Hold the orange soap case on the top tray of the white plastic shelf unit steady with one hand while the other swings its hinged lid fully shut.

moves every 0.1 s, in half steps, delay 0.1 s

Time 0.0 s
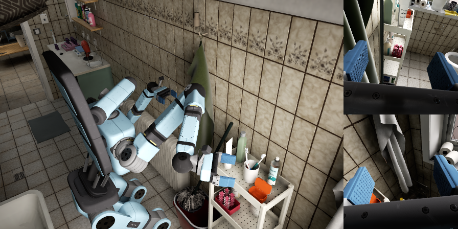C533 R542673420598507479479504402094e514655527 L481718625566509426425503433094e393794674

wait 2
R500496500
R500492500e500492500 Le495498497
R500488500e500488500 L500502500e489496494
R500486500e500484500 Le488494493
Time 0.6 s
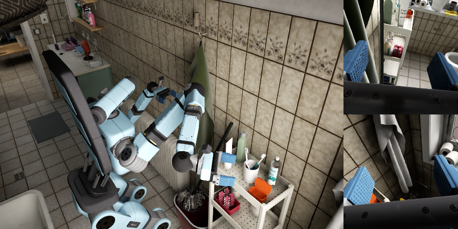C533 R542671420598507479479504402094e514654527 L481718625566509426425503433094e392794673

R500484500e500482500 Le488492493
R500480500e500480500 Le486490492
R500476500e500476500 Le482490491
R500474500e500474500 Le481488490
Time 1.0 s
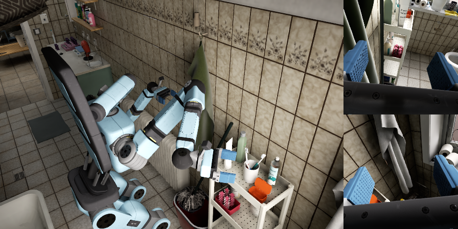C533 R542667420598507479479504402094e514649527 L481718625566509426425502433094e389792671

R500470500e500470500 Le479486489
R500468500e500468500 Le477484488
R500466500e500466500 Le477482488
R500464500e500464500 Le475480487
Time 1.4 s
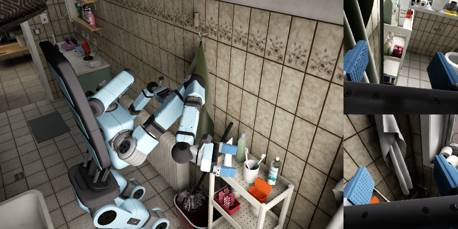C533 R542659420598507479479504402094e514642527 L481718625566509426425503433094e384788669

R500462500e500460500 L500502500e474478486
R500460500e500460500 Le474476486
R500458500e500460500 Le474476486
R500458500e500460500 Le475476484
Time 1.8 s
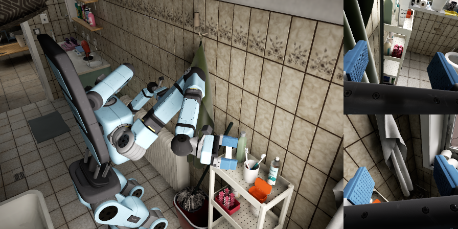C533 R542651420598507479479504402094e514633527 L481718625566509426425502433094e378783666

R500456500e500458500 Le476474485
R500456500e497458501 Le476474485
R500456500e497458501 Le476474485
R500456500e499460502 Le478472486
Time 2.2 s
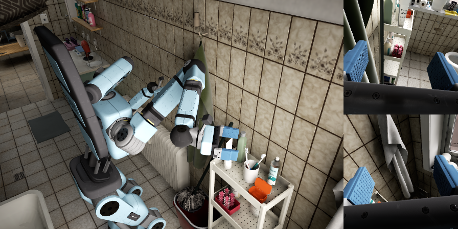C533 R542641420598507479479504402094e513624527 L481718625567509426425503433094e373777662

R500458500e500460500 Le478472486
R500460500e500460500 Le478472486
R500462500e500460500 Le480470487
R500460500e500460500 Le480470487
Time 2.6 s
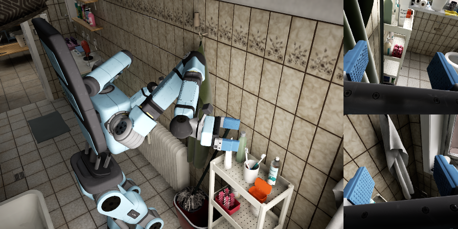C533 R542631420598507479479504402094e513615527 L481718625566509426425502434094e368771659

R500460500e500460500 Le481470485
R500460500e500460500 Le481470485
R500462500e500462500 Le482468486
R500466500e503462499 Le482468486
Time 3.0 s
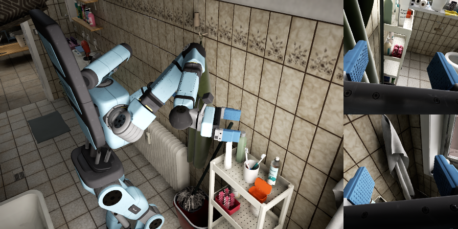C533 R542621420598507479479504402094e513606527 L481718625567509426425503433094e364764656

R500470500e503462499 L500498500e483468484
R500470500e503464499 Le485468485
R500472500e503470499 Le488474489
R500476500e500476500 Le490478493
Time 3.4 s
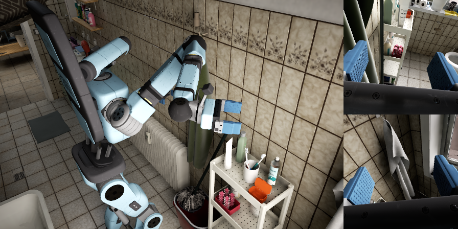C533 R542616420598507479479504402094e514598527 L481718625567509426425503433094e361757652

R500480500e500480500 Le492482494
R500482500e500482500 Le494486494
R500484500e500486500
R500488500e500488500
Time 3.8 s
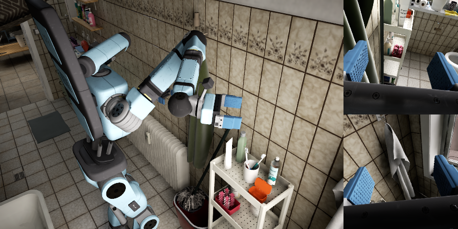C533 R542611420598507479479504402094e514594527 L481718625567509426425503433094e359754651

R500492500
hold
hold
L500498500
hold
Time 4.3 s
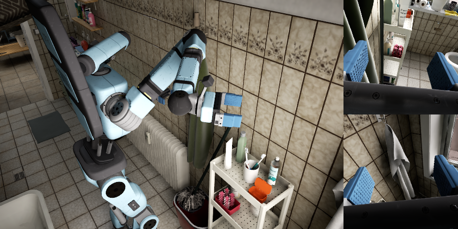C533 R542611420598507479479504402094e514593527 L481718625567509426425503433094e359753651

hold
R504500500498500499500
R510500503496502500500
R520504506492504502500
R528508508489506503500
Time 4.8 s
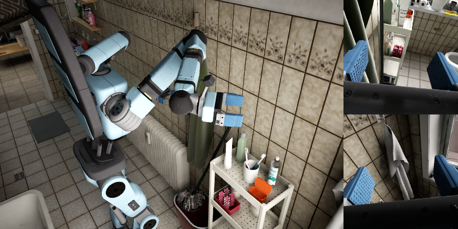C533 R545612421597507477477500403094e515596529 L481718625567509426425503433094e359753651

R536512510487508502500
R541518513482510504500
R546522516478512504500
R551526518473514504500
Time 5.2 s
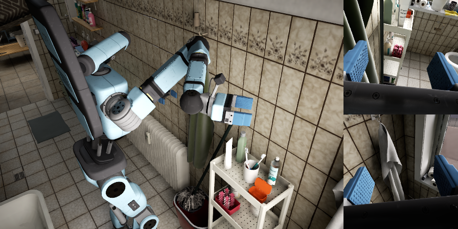C533 R553615423595506470471487405094e519607537 L481718625567509426425503433094e359753651

R552530521470516505500
R552532521470516505500
R549534524468514505500
R544538524466512504500
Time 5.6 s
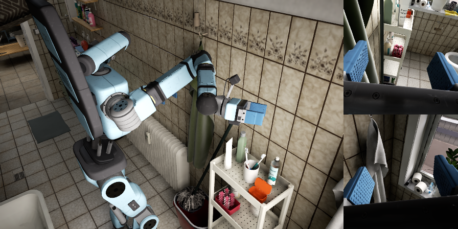C533 R564622428591501458461464415094e523629547 L481718625567509426425502433094e359753651

R540540523466512504500
R537544524466512504500
R533546527464510503500
R529546527464508503500
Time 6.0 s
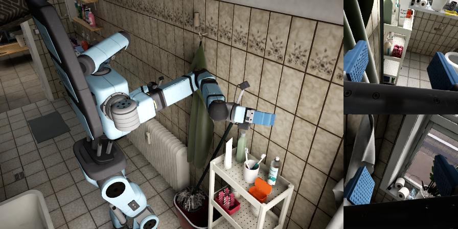C533 R573632434587491452456441432094e523656554 L481718625567509426425502433094e359753651

R527548526466506504500
R523550524466504504500
R521552525465500506500
R520552527465500506500
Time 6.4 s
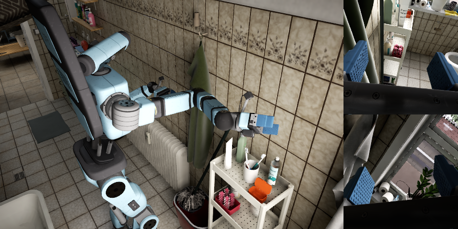C533 R579645440586480453458422454094e518684554 L481718625567509426425503433094e359753651

R517552527465498506500
R514556528464496508500
R514556525464494508500
R512556524466492509500
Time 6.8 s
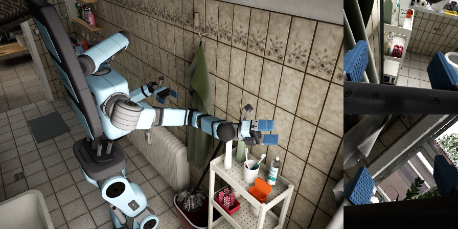C533 R582657447589474463464410477094e509710548 L481718625567509426425503433094e359753651

R511556522466490509500
R510556524466488509500
R508556523467488512500
R507554522468488513500
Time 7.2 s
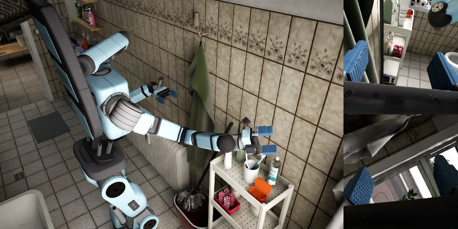C533 R584669452594474477473404499094e497731537 L481718625567509426425503433094e359753651

R505554521469486511500e451562444
R505554521468484513500
R504552518468484513500
R504552518470484513500
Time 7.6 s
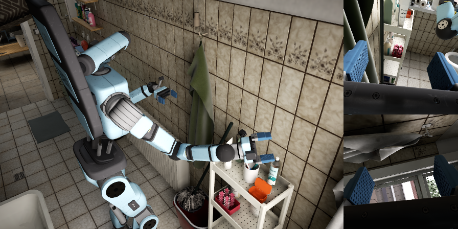C533 R585680456597478492480404517094e486745523 L481718625567509426425503433094e359753651

R501552519470482513500
R499552518470482513500
R499550518470480513500e462530439
R500548516471480512500
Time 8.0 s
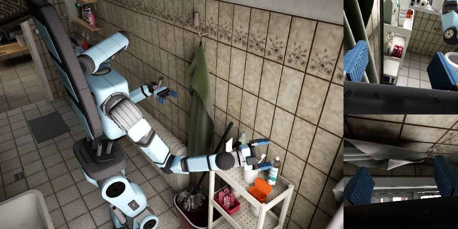C533 R585692460599489510486408537094e477753510 L481718625567509426425503433094e359753651

R499548515471480512500
R497548514472480514500
R497548514472480514500
R497548514472480514500
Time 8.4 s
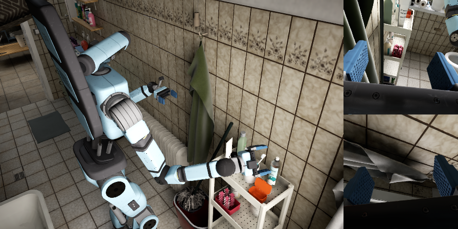C533 R585703463596503526488417555094e470757495 L481718625567509426425503433094e359753651

R496546512472480514500
R495544513473478513500e485504444
R494544511473478513500e488502446
R494544511472478514500e489498444
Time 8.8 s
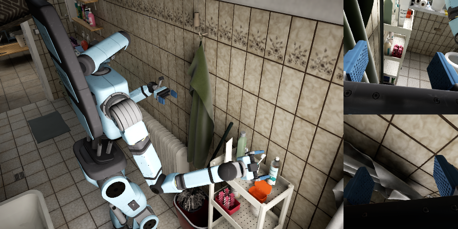C533 R584713466590520539485429569094e466758483 L481718625567509426425502433094e359753651

R494544511474478515500
R495544509474478515500
R495542509475476514500
R494542508475478514500
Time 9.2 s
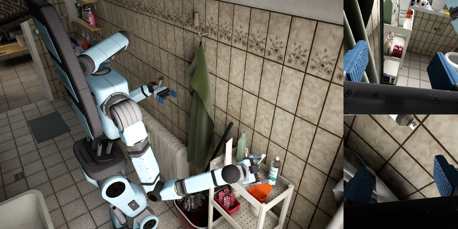C533 R582724469578540549478445580094e464757470 L481718625567509426425503433094e359753651

R494542506474478515500
R496542507474478515500
R497542505472478514500
R499542506472478514500
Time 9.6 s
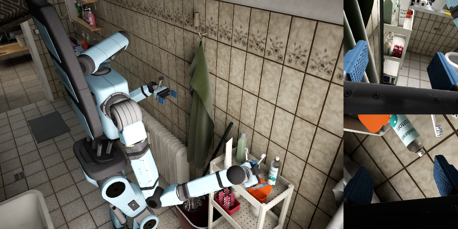C533 R582732470565557550471458586094e464753459 L481718625567509426425503433094e359753651

R499542506474478515500
R500542504474478515500
R501542503474478515500e518480467
R503544504472480514500
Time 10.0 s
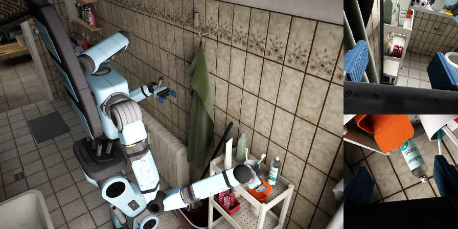C533 R582742471549574546460472587094e468749450 L481718625567509426425503433094e359753651

R504544505473480513500
R504544505473480513500
R506542506471482512500
R508540506474484511500
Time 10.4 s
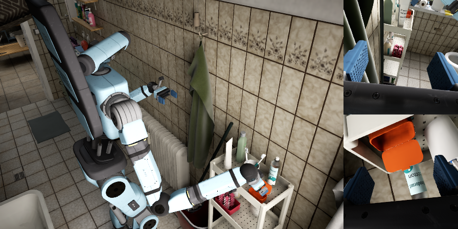C533 R583752472536587535449487585094e473744443 L481718625567509426425503433094e359753651

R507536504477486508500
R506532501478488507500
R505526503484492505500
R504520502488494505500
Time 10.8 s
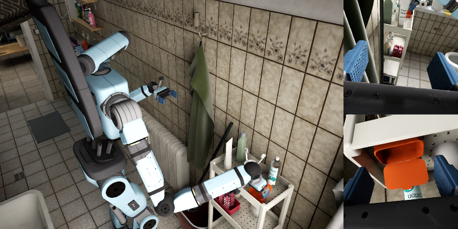C533 R584759473528593523442497581094e477741441 L481718625567509426425503433094e359753651

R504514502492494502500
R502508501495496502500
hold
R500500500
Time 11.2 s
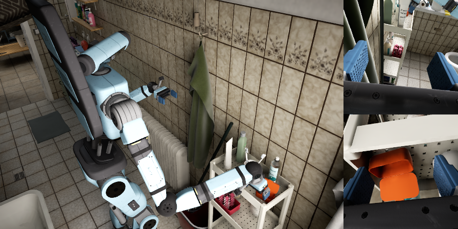C533 R585762473526595520439500579094e478740440 L481718625567509426425503433094e359753651

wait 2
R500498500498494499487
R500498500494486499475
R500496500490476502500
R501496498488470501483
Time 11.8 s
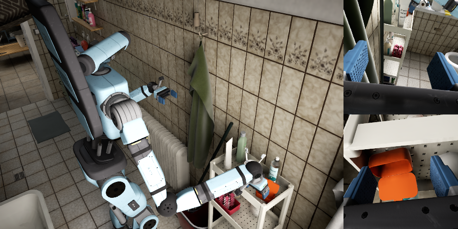C533 R585761473524595519433502574069e480738438 L481718625567509426425503433094e359753651

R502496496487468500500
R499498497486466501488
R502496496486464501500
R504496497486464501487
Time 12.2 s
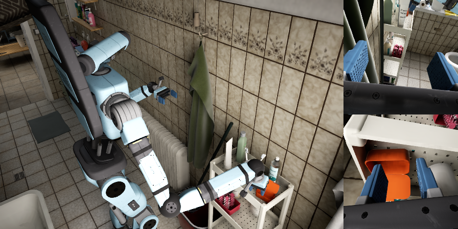C533 R585761472519597514416509554044e483732433 L481718625567509426425503433094e359753651

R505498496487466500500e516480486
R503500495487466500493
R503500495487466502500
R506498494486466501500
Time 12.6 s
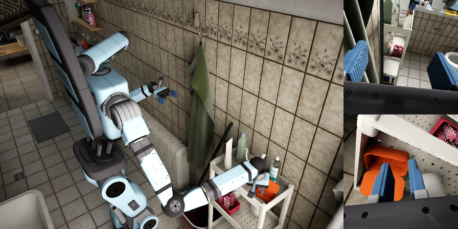C533 R586760471515599508404513525024e487727429 L481718625567509426425503433094e359753651

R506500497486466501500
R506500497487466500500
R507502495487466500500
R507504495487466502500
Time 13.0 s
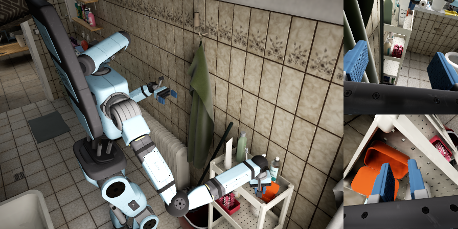C533 R587760470514599501401514500024e491721427 L481718625567509426425503433094e359753651

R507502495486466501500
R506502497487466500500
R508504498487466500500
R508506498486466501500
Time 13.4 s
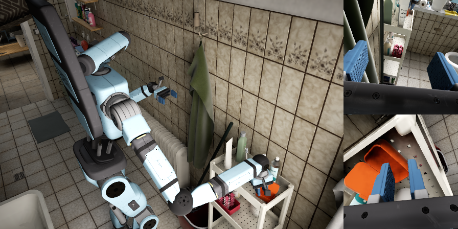C533 R589761469514599494405512473024e494717425 L481718625567509426425503433094e359753651

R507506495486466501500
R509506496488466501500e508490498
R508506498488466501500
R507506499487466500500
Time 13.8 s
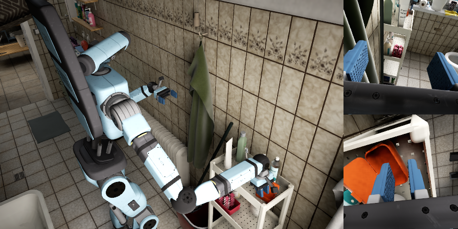C533 R591762469515598488415507447024e497714424 L481718625567509426425502433094e359753651

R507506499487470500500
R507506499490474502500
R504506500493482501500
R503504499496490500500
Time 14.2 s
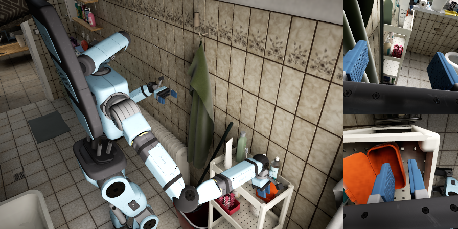C533 R592764468518597483429501430024e499711424 L481718625567509426425503433094e359753651

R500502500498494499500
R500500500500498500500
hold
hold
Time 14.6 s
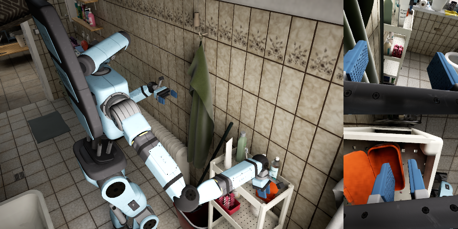C533 R592764468519597482432500427024e499711424 L481718625567509426425503433094e359753651

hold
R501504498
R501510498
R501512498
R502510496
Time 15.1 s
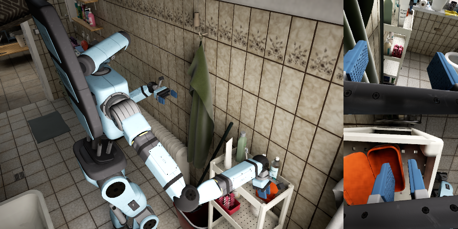C533 R593766468519597482431500427024e499712424 L481718625567509426425503433094e359753651

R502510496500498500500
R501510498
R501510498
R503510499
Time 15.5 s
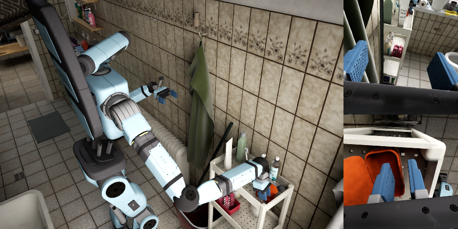C533 R593768468519597483432500427024e499712425 L481718625567509426425503433094e359753651

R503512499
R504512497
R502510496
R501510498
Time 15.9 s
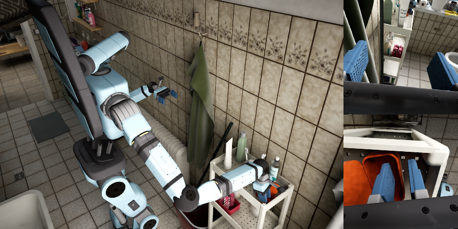C533 R594770467519597483432500427024e499713425 L481718625567509426425503433094e359753651

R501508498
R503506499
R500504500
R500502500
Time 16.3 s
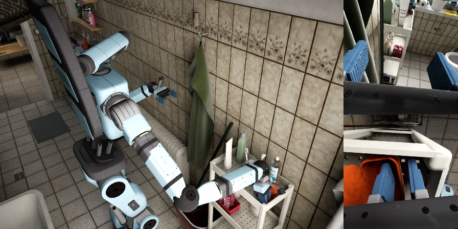C533 R594772467519597483432500427024e499714426 L481718625567509426425503433094e359753651

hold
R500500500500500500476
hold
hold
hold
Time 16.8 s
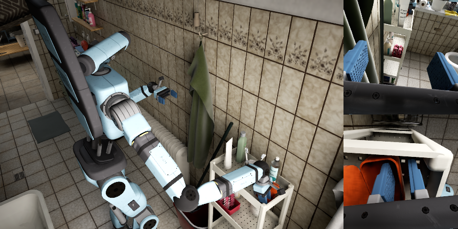C533 R594772467519597483432500427006e499714426 L481718625567509426425503433094e359753651

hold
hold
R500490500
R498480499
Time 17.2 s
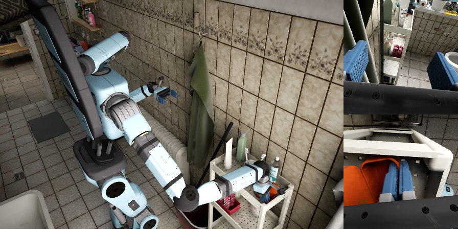C533 R594771467519597483432500427003e499713426 L481718625567509426425502433094e359753651

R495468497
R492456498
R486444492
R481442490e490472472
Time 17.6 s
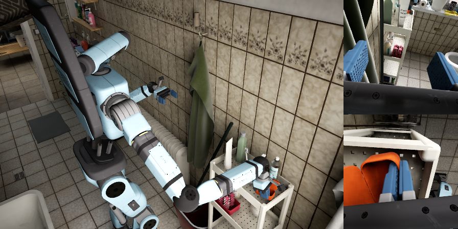C533 R592762466519597482432500427003e498708421 L481718625566509426425502433094e359753651

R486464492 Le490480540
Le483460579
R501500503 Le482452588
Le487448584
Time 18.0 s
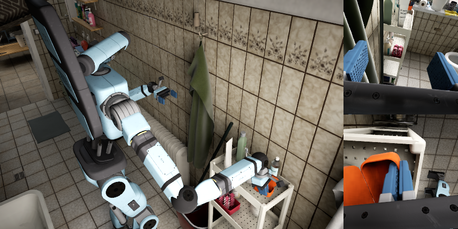C533 R590757465519597483432500427003e497707419 L481718625567509426425503433094e356746664

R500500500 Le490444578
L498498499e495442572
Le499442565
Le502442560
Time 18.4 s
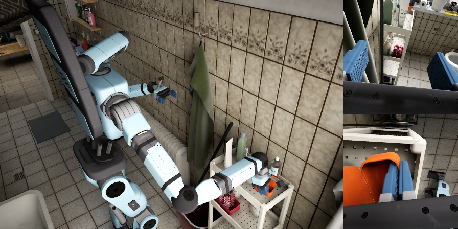C533 R590757465519597483432500427003e497707419 L481717625567509426426502433094e355733681

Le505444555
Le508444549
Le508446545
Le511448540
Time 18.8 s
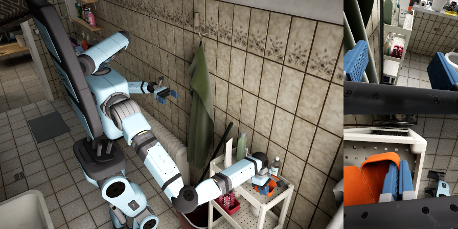C533 R590757465519597483432500427003e497706419 L481717625567509426426502433094e356721692

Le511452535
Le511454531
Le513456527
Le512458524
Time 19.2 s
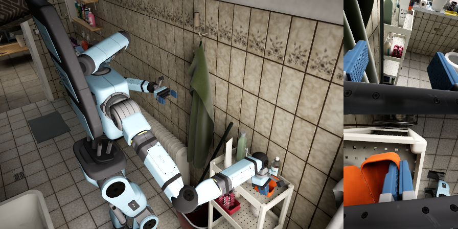C533 R590757465519597483432500427003e497706419 L481718625567509426426502433094e359710699

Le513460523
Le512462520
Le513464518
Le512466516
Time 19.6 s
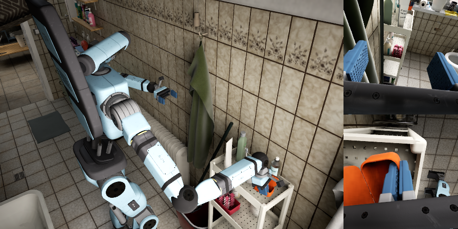C533 R590757465519597483432500427003e497706419 L481718625567509426426502433094e362702703

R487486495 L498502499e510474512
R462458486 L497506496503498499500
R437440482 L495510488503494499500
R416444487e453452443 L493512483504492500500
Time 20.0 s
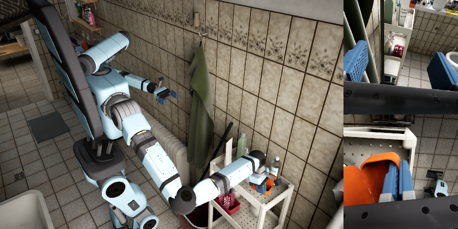C533 R582750463519597483432500426003e493699411 L481719624568509428427503432094e363699705

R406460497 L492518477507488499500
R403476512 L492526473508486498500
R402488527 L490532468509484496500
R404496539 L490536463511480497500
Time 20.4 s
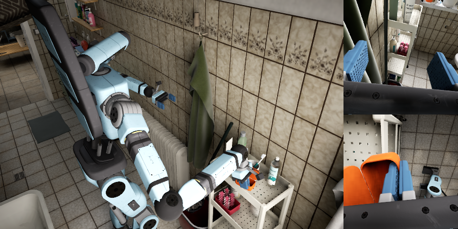C533 R561744465519597483432500426003e480697403 L479724618576512436435509425094e362703703

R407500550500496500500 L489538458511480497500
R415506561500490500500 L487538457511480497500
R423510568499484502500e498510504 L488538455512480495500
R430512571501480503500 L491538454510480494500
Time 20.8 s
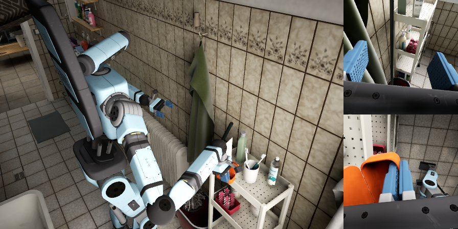C533 R542744478521596483438500422003e476699402 L477733608585515450448518417094e364711698

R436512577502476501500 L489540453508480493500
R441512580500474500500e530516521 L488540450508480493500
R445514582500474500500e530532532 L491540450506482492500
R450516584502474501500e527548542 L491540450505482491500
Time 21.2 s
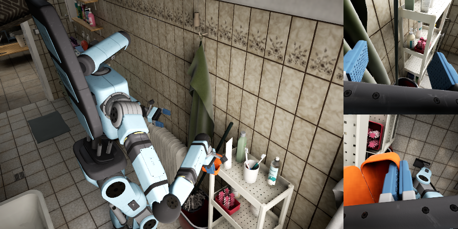C533 R527748497524596488456500410003e482703407 L474743596593512466464527411094e364726687

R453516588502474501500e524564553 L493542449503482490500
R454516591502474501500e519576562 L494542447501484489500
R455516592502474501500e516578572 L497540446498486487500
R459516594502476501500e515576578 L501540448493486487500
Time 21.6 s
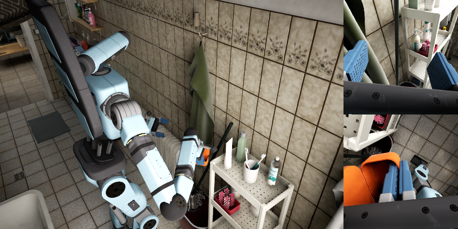C533 R518751515525597493472500404003e487719421 L473751585597504476476529407094e361742670

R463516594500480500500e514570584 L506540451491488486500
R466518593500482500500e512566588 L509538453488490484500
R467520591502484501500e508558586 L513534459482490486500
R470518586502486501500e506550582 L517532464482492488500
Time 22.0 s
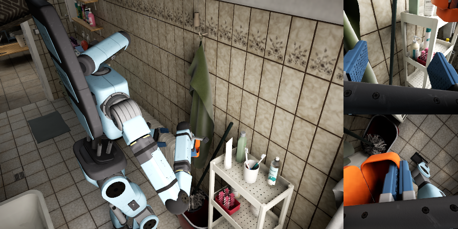C533 R510755536526597496486500401003e490734441 L475759575599491485488522403094e361752654

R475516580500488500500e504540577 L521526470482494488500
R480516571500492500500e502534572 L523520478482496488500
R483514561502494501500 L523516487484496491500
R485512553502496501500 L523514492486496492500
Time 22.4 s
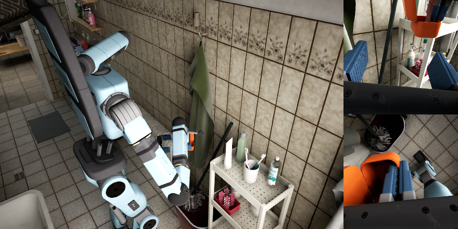C533 R505759552526597498494500400003e490742457 L480764570598481491493509401094e368755646

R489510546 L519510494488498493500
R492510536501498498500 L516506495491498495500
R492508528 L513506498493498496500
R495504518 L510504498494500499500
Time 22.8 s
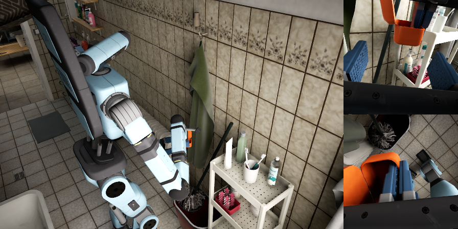C533 R503761561526596499495500400003e490745465 L484766569597476495495501400094e372755642

R499502511 L504502500
L502502501
R499500502
hold
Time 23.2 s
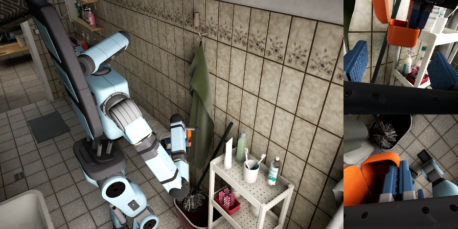C533 R503761562526596499495500400003e490745467 L485767569597476495495500400094e373755642

hold
L516496500500500500484
L532490499500500500474
L539488498
L539490498500500500474
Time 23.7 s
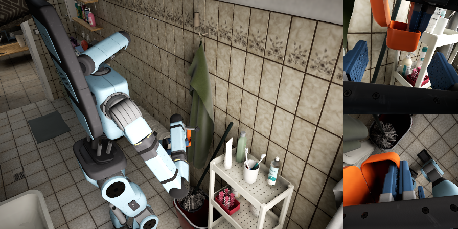C533 R503761562526596499495500400003e490745467 L491765569597476495495500400070e377755641

L532492499
L522494496
L514496499
L511498501
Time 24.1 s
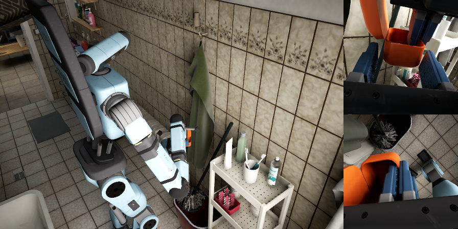C533 R503761562526596499495500400003e490745467 L496764568597476495495500400065e381755639

hold
hold
L500498500500500500460
L500498500500500500460
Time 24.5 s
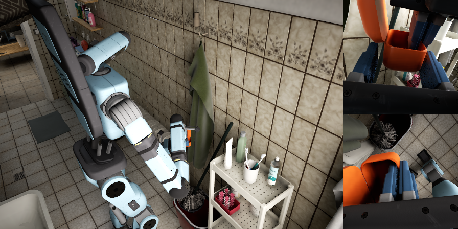C533 R503761562526596499495500400003e490745467 L497763568597476495495500400065e381755639

L500500500500500500460
L500502500500500500460
L500502500500498500490
L500500500500498500490
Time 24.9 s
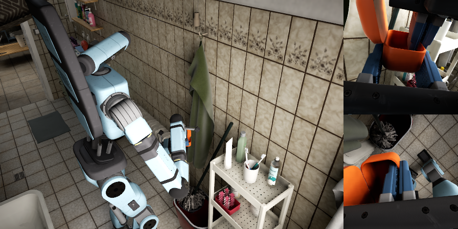C533 R503761562527596499495500400003e490745467 L497763568597476495495500400050e381755638

L500500500500500500490
hold
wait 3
R498500499499500502518
hold
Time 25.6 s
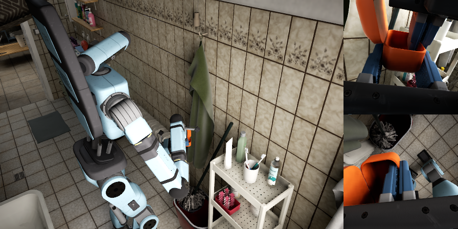C533 R503761562526596499495500400003e490745467 L497763568597476495495500400050e381755639

R500498500
hold
R498492499503500499500
R496480500506500501500
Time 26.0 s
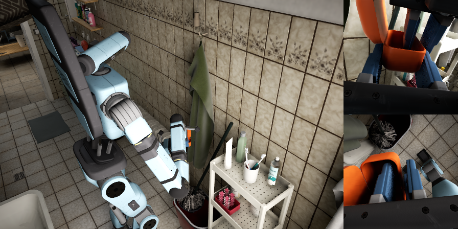C533 R503761562526597499495500400021e491745466 L497763568597476495495500400050e381755638

R492462502511500501500
R488444505518500501500e496502500
R489434517523500503500e494506508
R493432530526500503500e499506522
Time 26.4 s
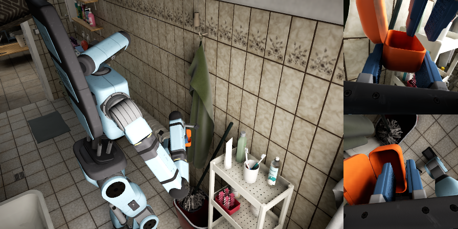C533 R500749564524596512495513401021e490745467 L497763568597476495495500400050e381755638

R500438547522500501500e508506548
R504448565e516506577
R509468580504500500500e517502591
R511494585e512500584
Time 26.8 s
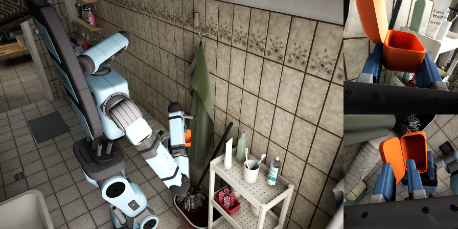C533 R501738575524595522495524403021e493746482 L497763568597476495495500400050e381755638

R511520572e505502559
R508542548e495504527
R505550525e488508501
R502540508
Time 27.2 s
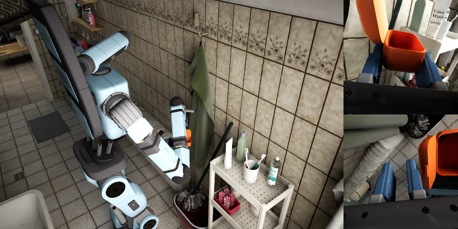C533 R503744589524595522495524403021e492747490 L497763568597476495495500400050e381755638

R500522500
R499510497
hold
R500500500
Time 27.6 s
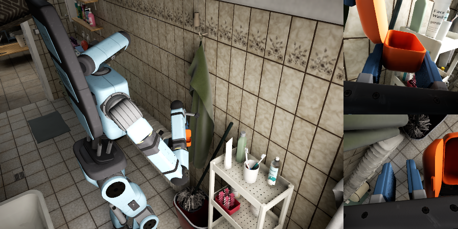C533 R503748589524594522495524403021e491748488 L497763568597476495495500400050e381755638

hold
R500498496
R500494484
R500490475
R499486472497500501500
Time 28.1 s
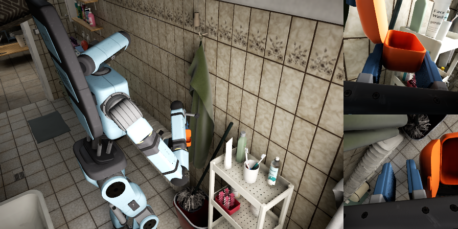C533 R503747586524594523495524403020e492747486 L497763568597476495495500400050e381755638

R498488470
R497492467496500500500
R498496465496500500500
R499502468495500502500
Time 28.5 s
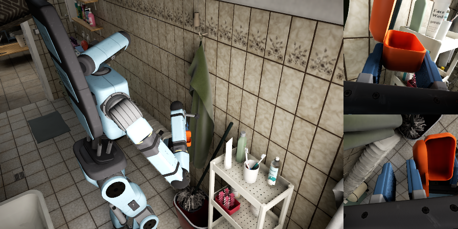C533 R502745580524595520495522403020e492747481 L497763568597476495495500400050e381755639

R499508472495500502500
R500512475496500500500
R500514479496500500500
R500516484
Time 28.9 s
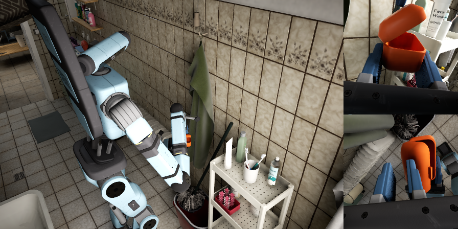C533 R502747574523596517495518402021e492746475 L497763568597476495495500400050e381755638

R499514488498500499500e490504488
R500512491498500499500e490504493
R498510495497500501500e497500494
R498508495e498498495
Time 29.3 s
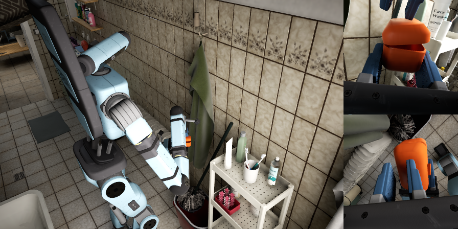C533 R502750571523596515495516401021e491746473 L497763568597476495495500400050e381755638

R499506497
R501506498
hold
R500504500
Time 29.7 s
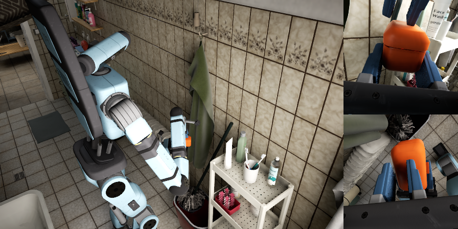C533 R502751571523596514495516401020e490746472 L497763568597476495495500400050e381755638

hold
hold
hold
R498494495491500500540
R498486490482500499540
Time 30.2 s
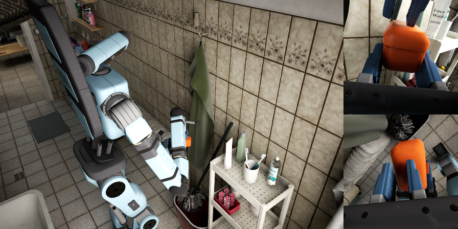C533 R502751570523596513495515401020e491746473 L497763568597476495495500400050e381755638

R498488490479500498540e524488522
R497496489480500499540e561462510
R498500492489500499533e558460497
hold
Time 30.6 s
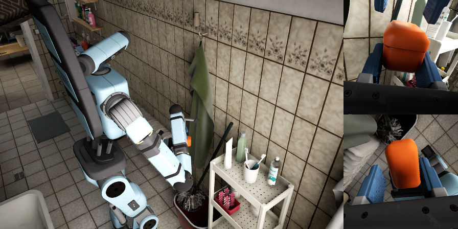C533 R502749568525597499495501400071e501740475 L497763568597476495495500400050e381755638

R500500500
R500502500
R504514500e514488491
R507530499e524480485 L500500500
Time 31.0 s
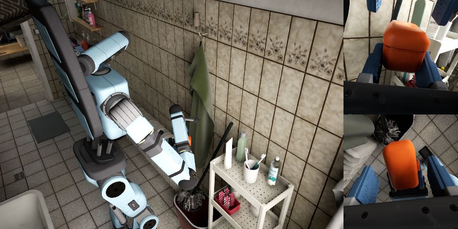C533 R502750568524597499495501400076e502739475 L497763568597476495495500400050e381755638

R510538498e513486484
R510538498e499498486
R507532499
R505524498
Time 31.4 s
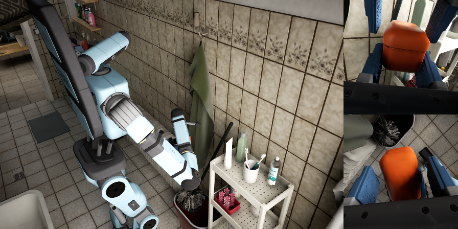C533 R504758568524597499495500400076e503737471 L497763568597476495495500400050e381755639

R504514500
R504510500
hold
hold
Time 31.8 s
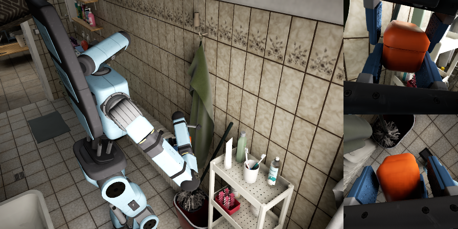C533 R505761568524597499495500400076e503737471 L497763568597476495495500400050e381755639

R497500501500500500460
R500500500500500500460
R500500500500500500460
hold
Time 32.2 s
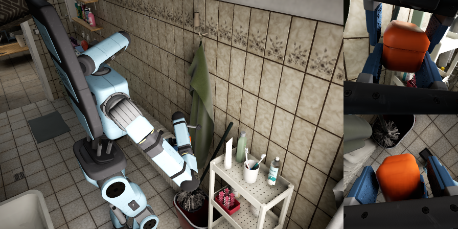C533 R505761568524597499495500400056e503738471 L497763568597476495495500400050e381755639

R499500502500500500460
R499500502500500500490
R500500500500500500490
R500500500500500500490
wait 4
L500500500500500500526
hold
hold
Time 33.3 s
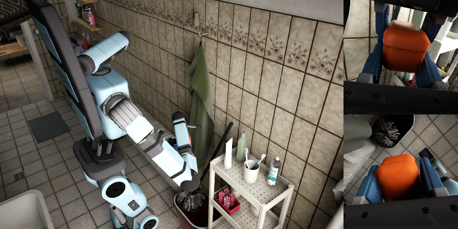C533 R505761568524597499495500400056e503737471 L497763568597476495495500400050e381755638

hold
hold
L500500500
L490502502500500500518
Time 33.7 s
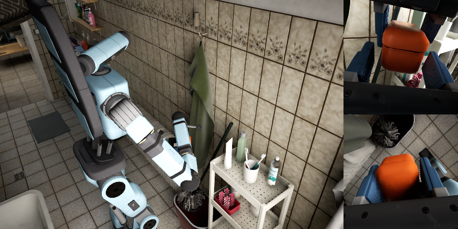C533 R505761568524597499495500400056e503738471 L497763568597476495495500400076e381755638

L471506503
R502498496 L451510510
R506494489 L436512518
R513490480 L432512529
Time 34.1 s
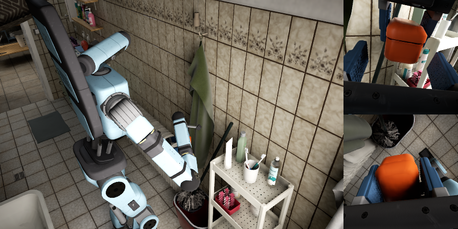C533 R505761567525597499495500400056e503737470 L487765571597476495495500400094e373755642

R518488467500502500500 L439506542
R522486451499504502500 L448502551e457482554
R526482439500508500500 L455496558
R530480427500512500500 L467492557
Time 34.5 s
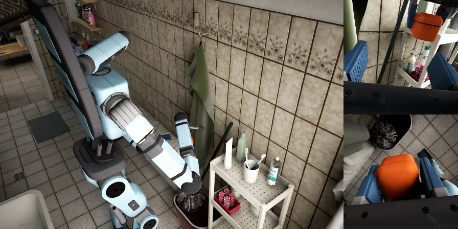C533 R509758558524597498493500400056e505732459 L476766580597476495495500400094e363752654

R531480417500516500500 L477490551
R532480411500520500500 L485492540
R536480408498522499500e489452415 L492494528
R537480409498522499500e486446416 L496496516
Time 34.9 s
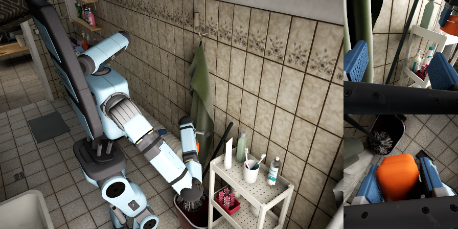C533 R518753537524597495477500403056e503722440 L471764591597476495495500400094e358748661

R537482411499522502500e490436417
R539482410499524502500e491428420
R541484411500524500500e489422424
R543484412498524499500
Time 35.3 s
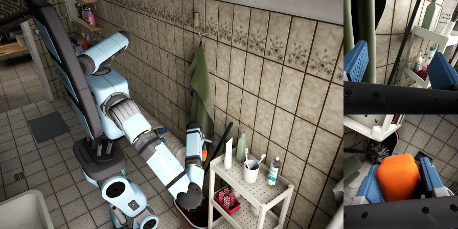C533 R525749519522597491462500407056e501706422 L471764592597476495495500400094e357748661

R546484414498524499500
R550484416500524500500
R553484417500524500500
R557486419500522500500
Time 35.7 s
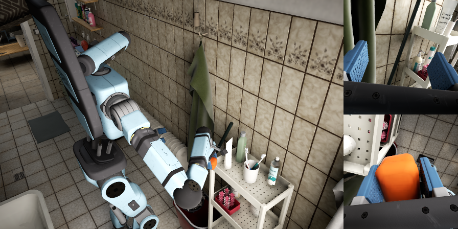C533 R536746500520597487446500416056e500683409 L471764592597476495495500400094e357748661

R562486422500520500500
R567486425500516500500
R573488428500512500500
R579492433498508499500
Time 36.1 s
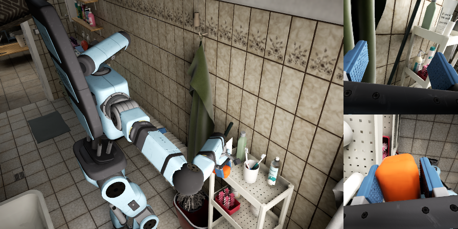C533 R550743482518597484434500425056e501658406 L471764592597476495495500400094e357748661

R584494441498504499500
R590500451500502500500
R594506460
R595516471
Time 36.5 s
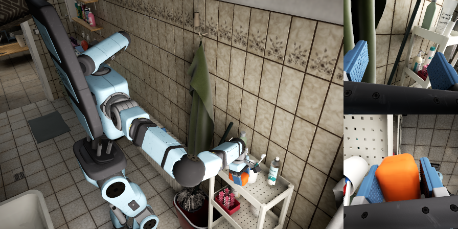C533 R570742470517597484432500427056e501665406 L471764592597476495495500400094e357748661

R592526486
R581538501 L502500501
R566548513
R550552518
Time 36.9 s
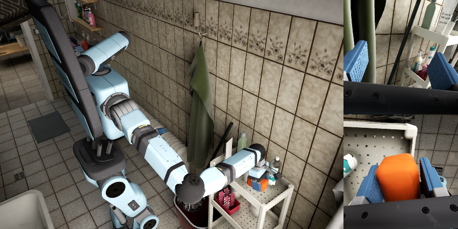C533 R591751468517597484432500427056e504691415 L471764592597476495495500400094e357748661

R534554516
R523554512
R513548509
R507540508
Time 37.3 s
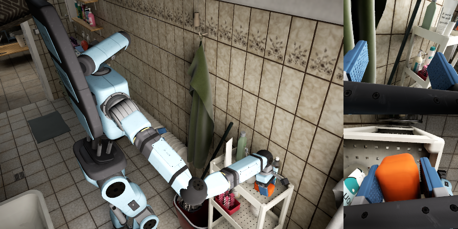C533 R597762470517597483432500427056e506701423 L471764592597476495495500400094e357748661

R502536505
R501526503
R499518502
R500510500
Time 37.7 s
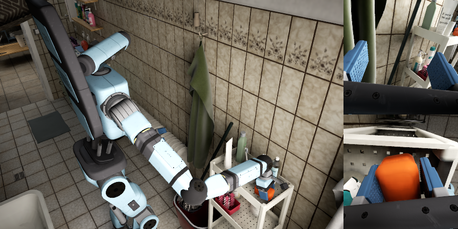C533 R597768471518597483432500427056e506704425 L471764592597476495495500400094e357748661

hold
hold
hold
R500502500
R500506500
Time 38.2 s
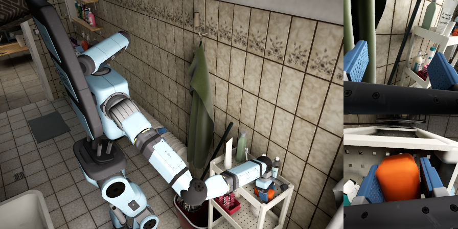C533 R597769471518597483432500427056e506704426 L471764592597476495495500400094e357748661

R500510500
R500510500
R499508502
R499506502
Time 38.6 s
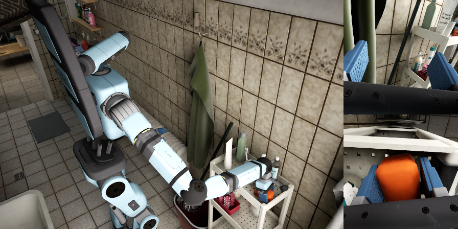C533 R597771471518597483432500427056e506705426 L471764592597476495495500400094e357748661

R500504500
R500504500
hold
R500504500
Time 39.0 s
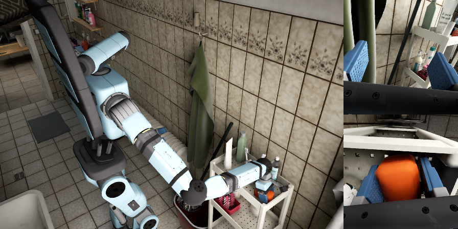C533 R597772471517597484432500427056e506706426 L471764592597476495495500400094e357748661

R500506500 L500500500
hold
hold
hold
R500500500
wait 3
R500502500500500500514
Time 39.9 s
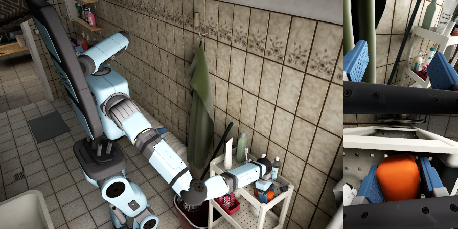C533 R597772471518597483432500427056e506706426 L471764592597476495495500400094e357748661

hold
hold
hold
R500494500
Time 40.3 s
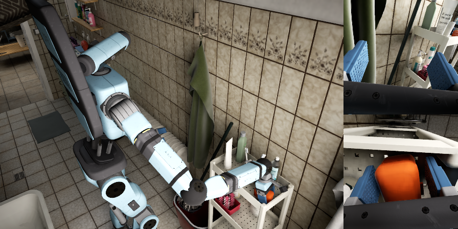C533 R597772471517597483432500427070e506706426 L471764592597476495495500400094e357748661

R499484502
R497466501
R493444501500500500503
R487426495500500500512
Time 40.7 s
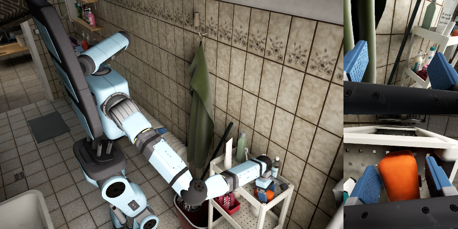C533 R596762471518597483432500427079e506702424 L471764592597476495495500400094e357748661

R478422490
R473426483500500500510
R466430475
R460440469
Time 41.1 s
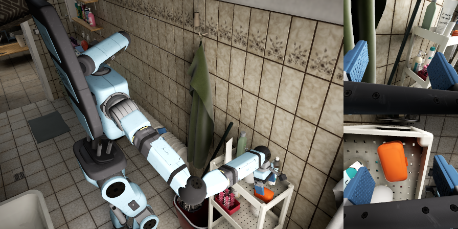C533 R590748467518597483432500427092e504688414 L471764592597476495495500400094e357748661

R457452466
R462464469
R476478478
R486490488
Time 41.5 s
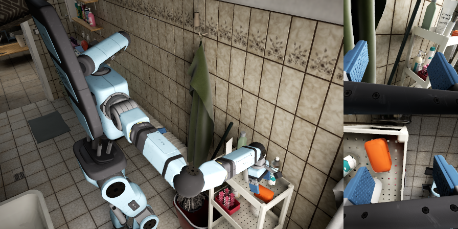C533 R582739461518597483432500427092e501666407 L471764592597476495495500400094e357748661

R494496494
hold
hold
hold
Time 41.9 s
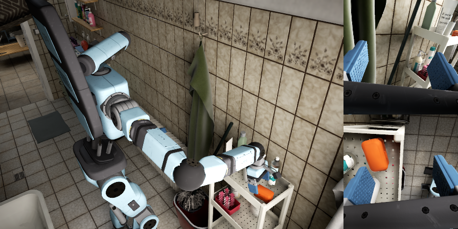C533 R581739460518597483432500427092e501661406 L471764592597476495495500400094e357748661

hold
hold
hold
hold
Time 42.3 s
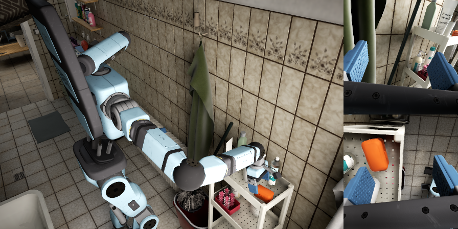C533 R582739460518597483432500427092e501662406 L471764592597476495495500400094e357748661

hold
hold
hold
hold
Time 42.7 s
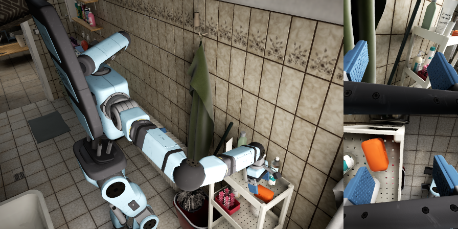C533 R582739460518597483432500427092e501662406 L471764592597476495495500400094e357748661

done
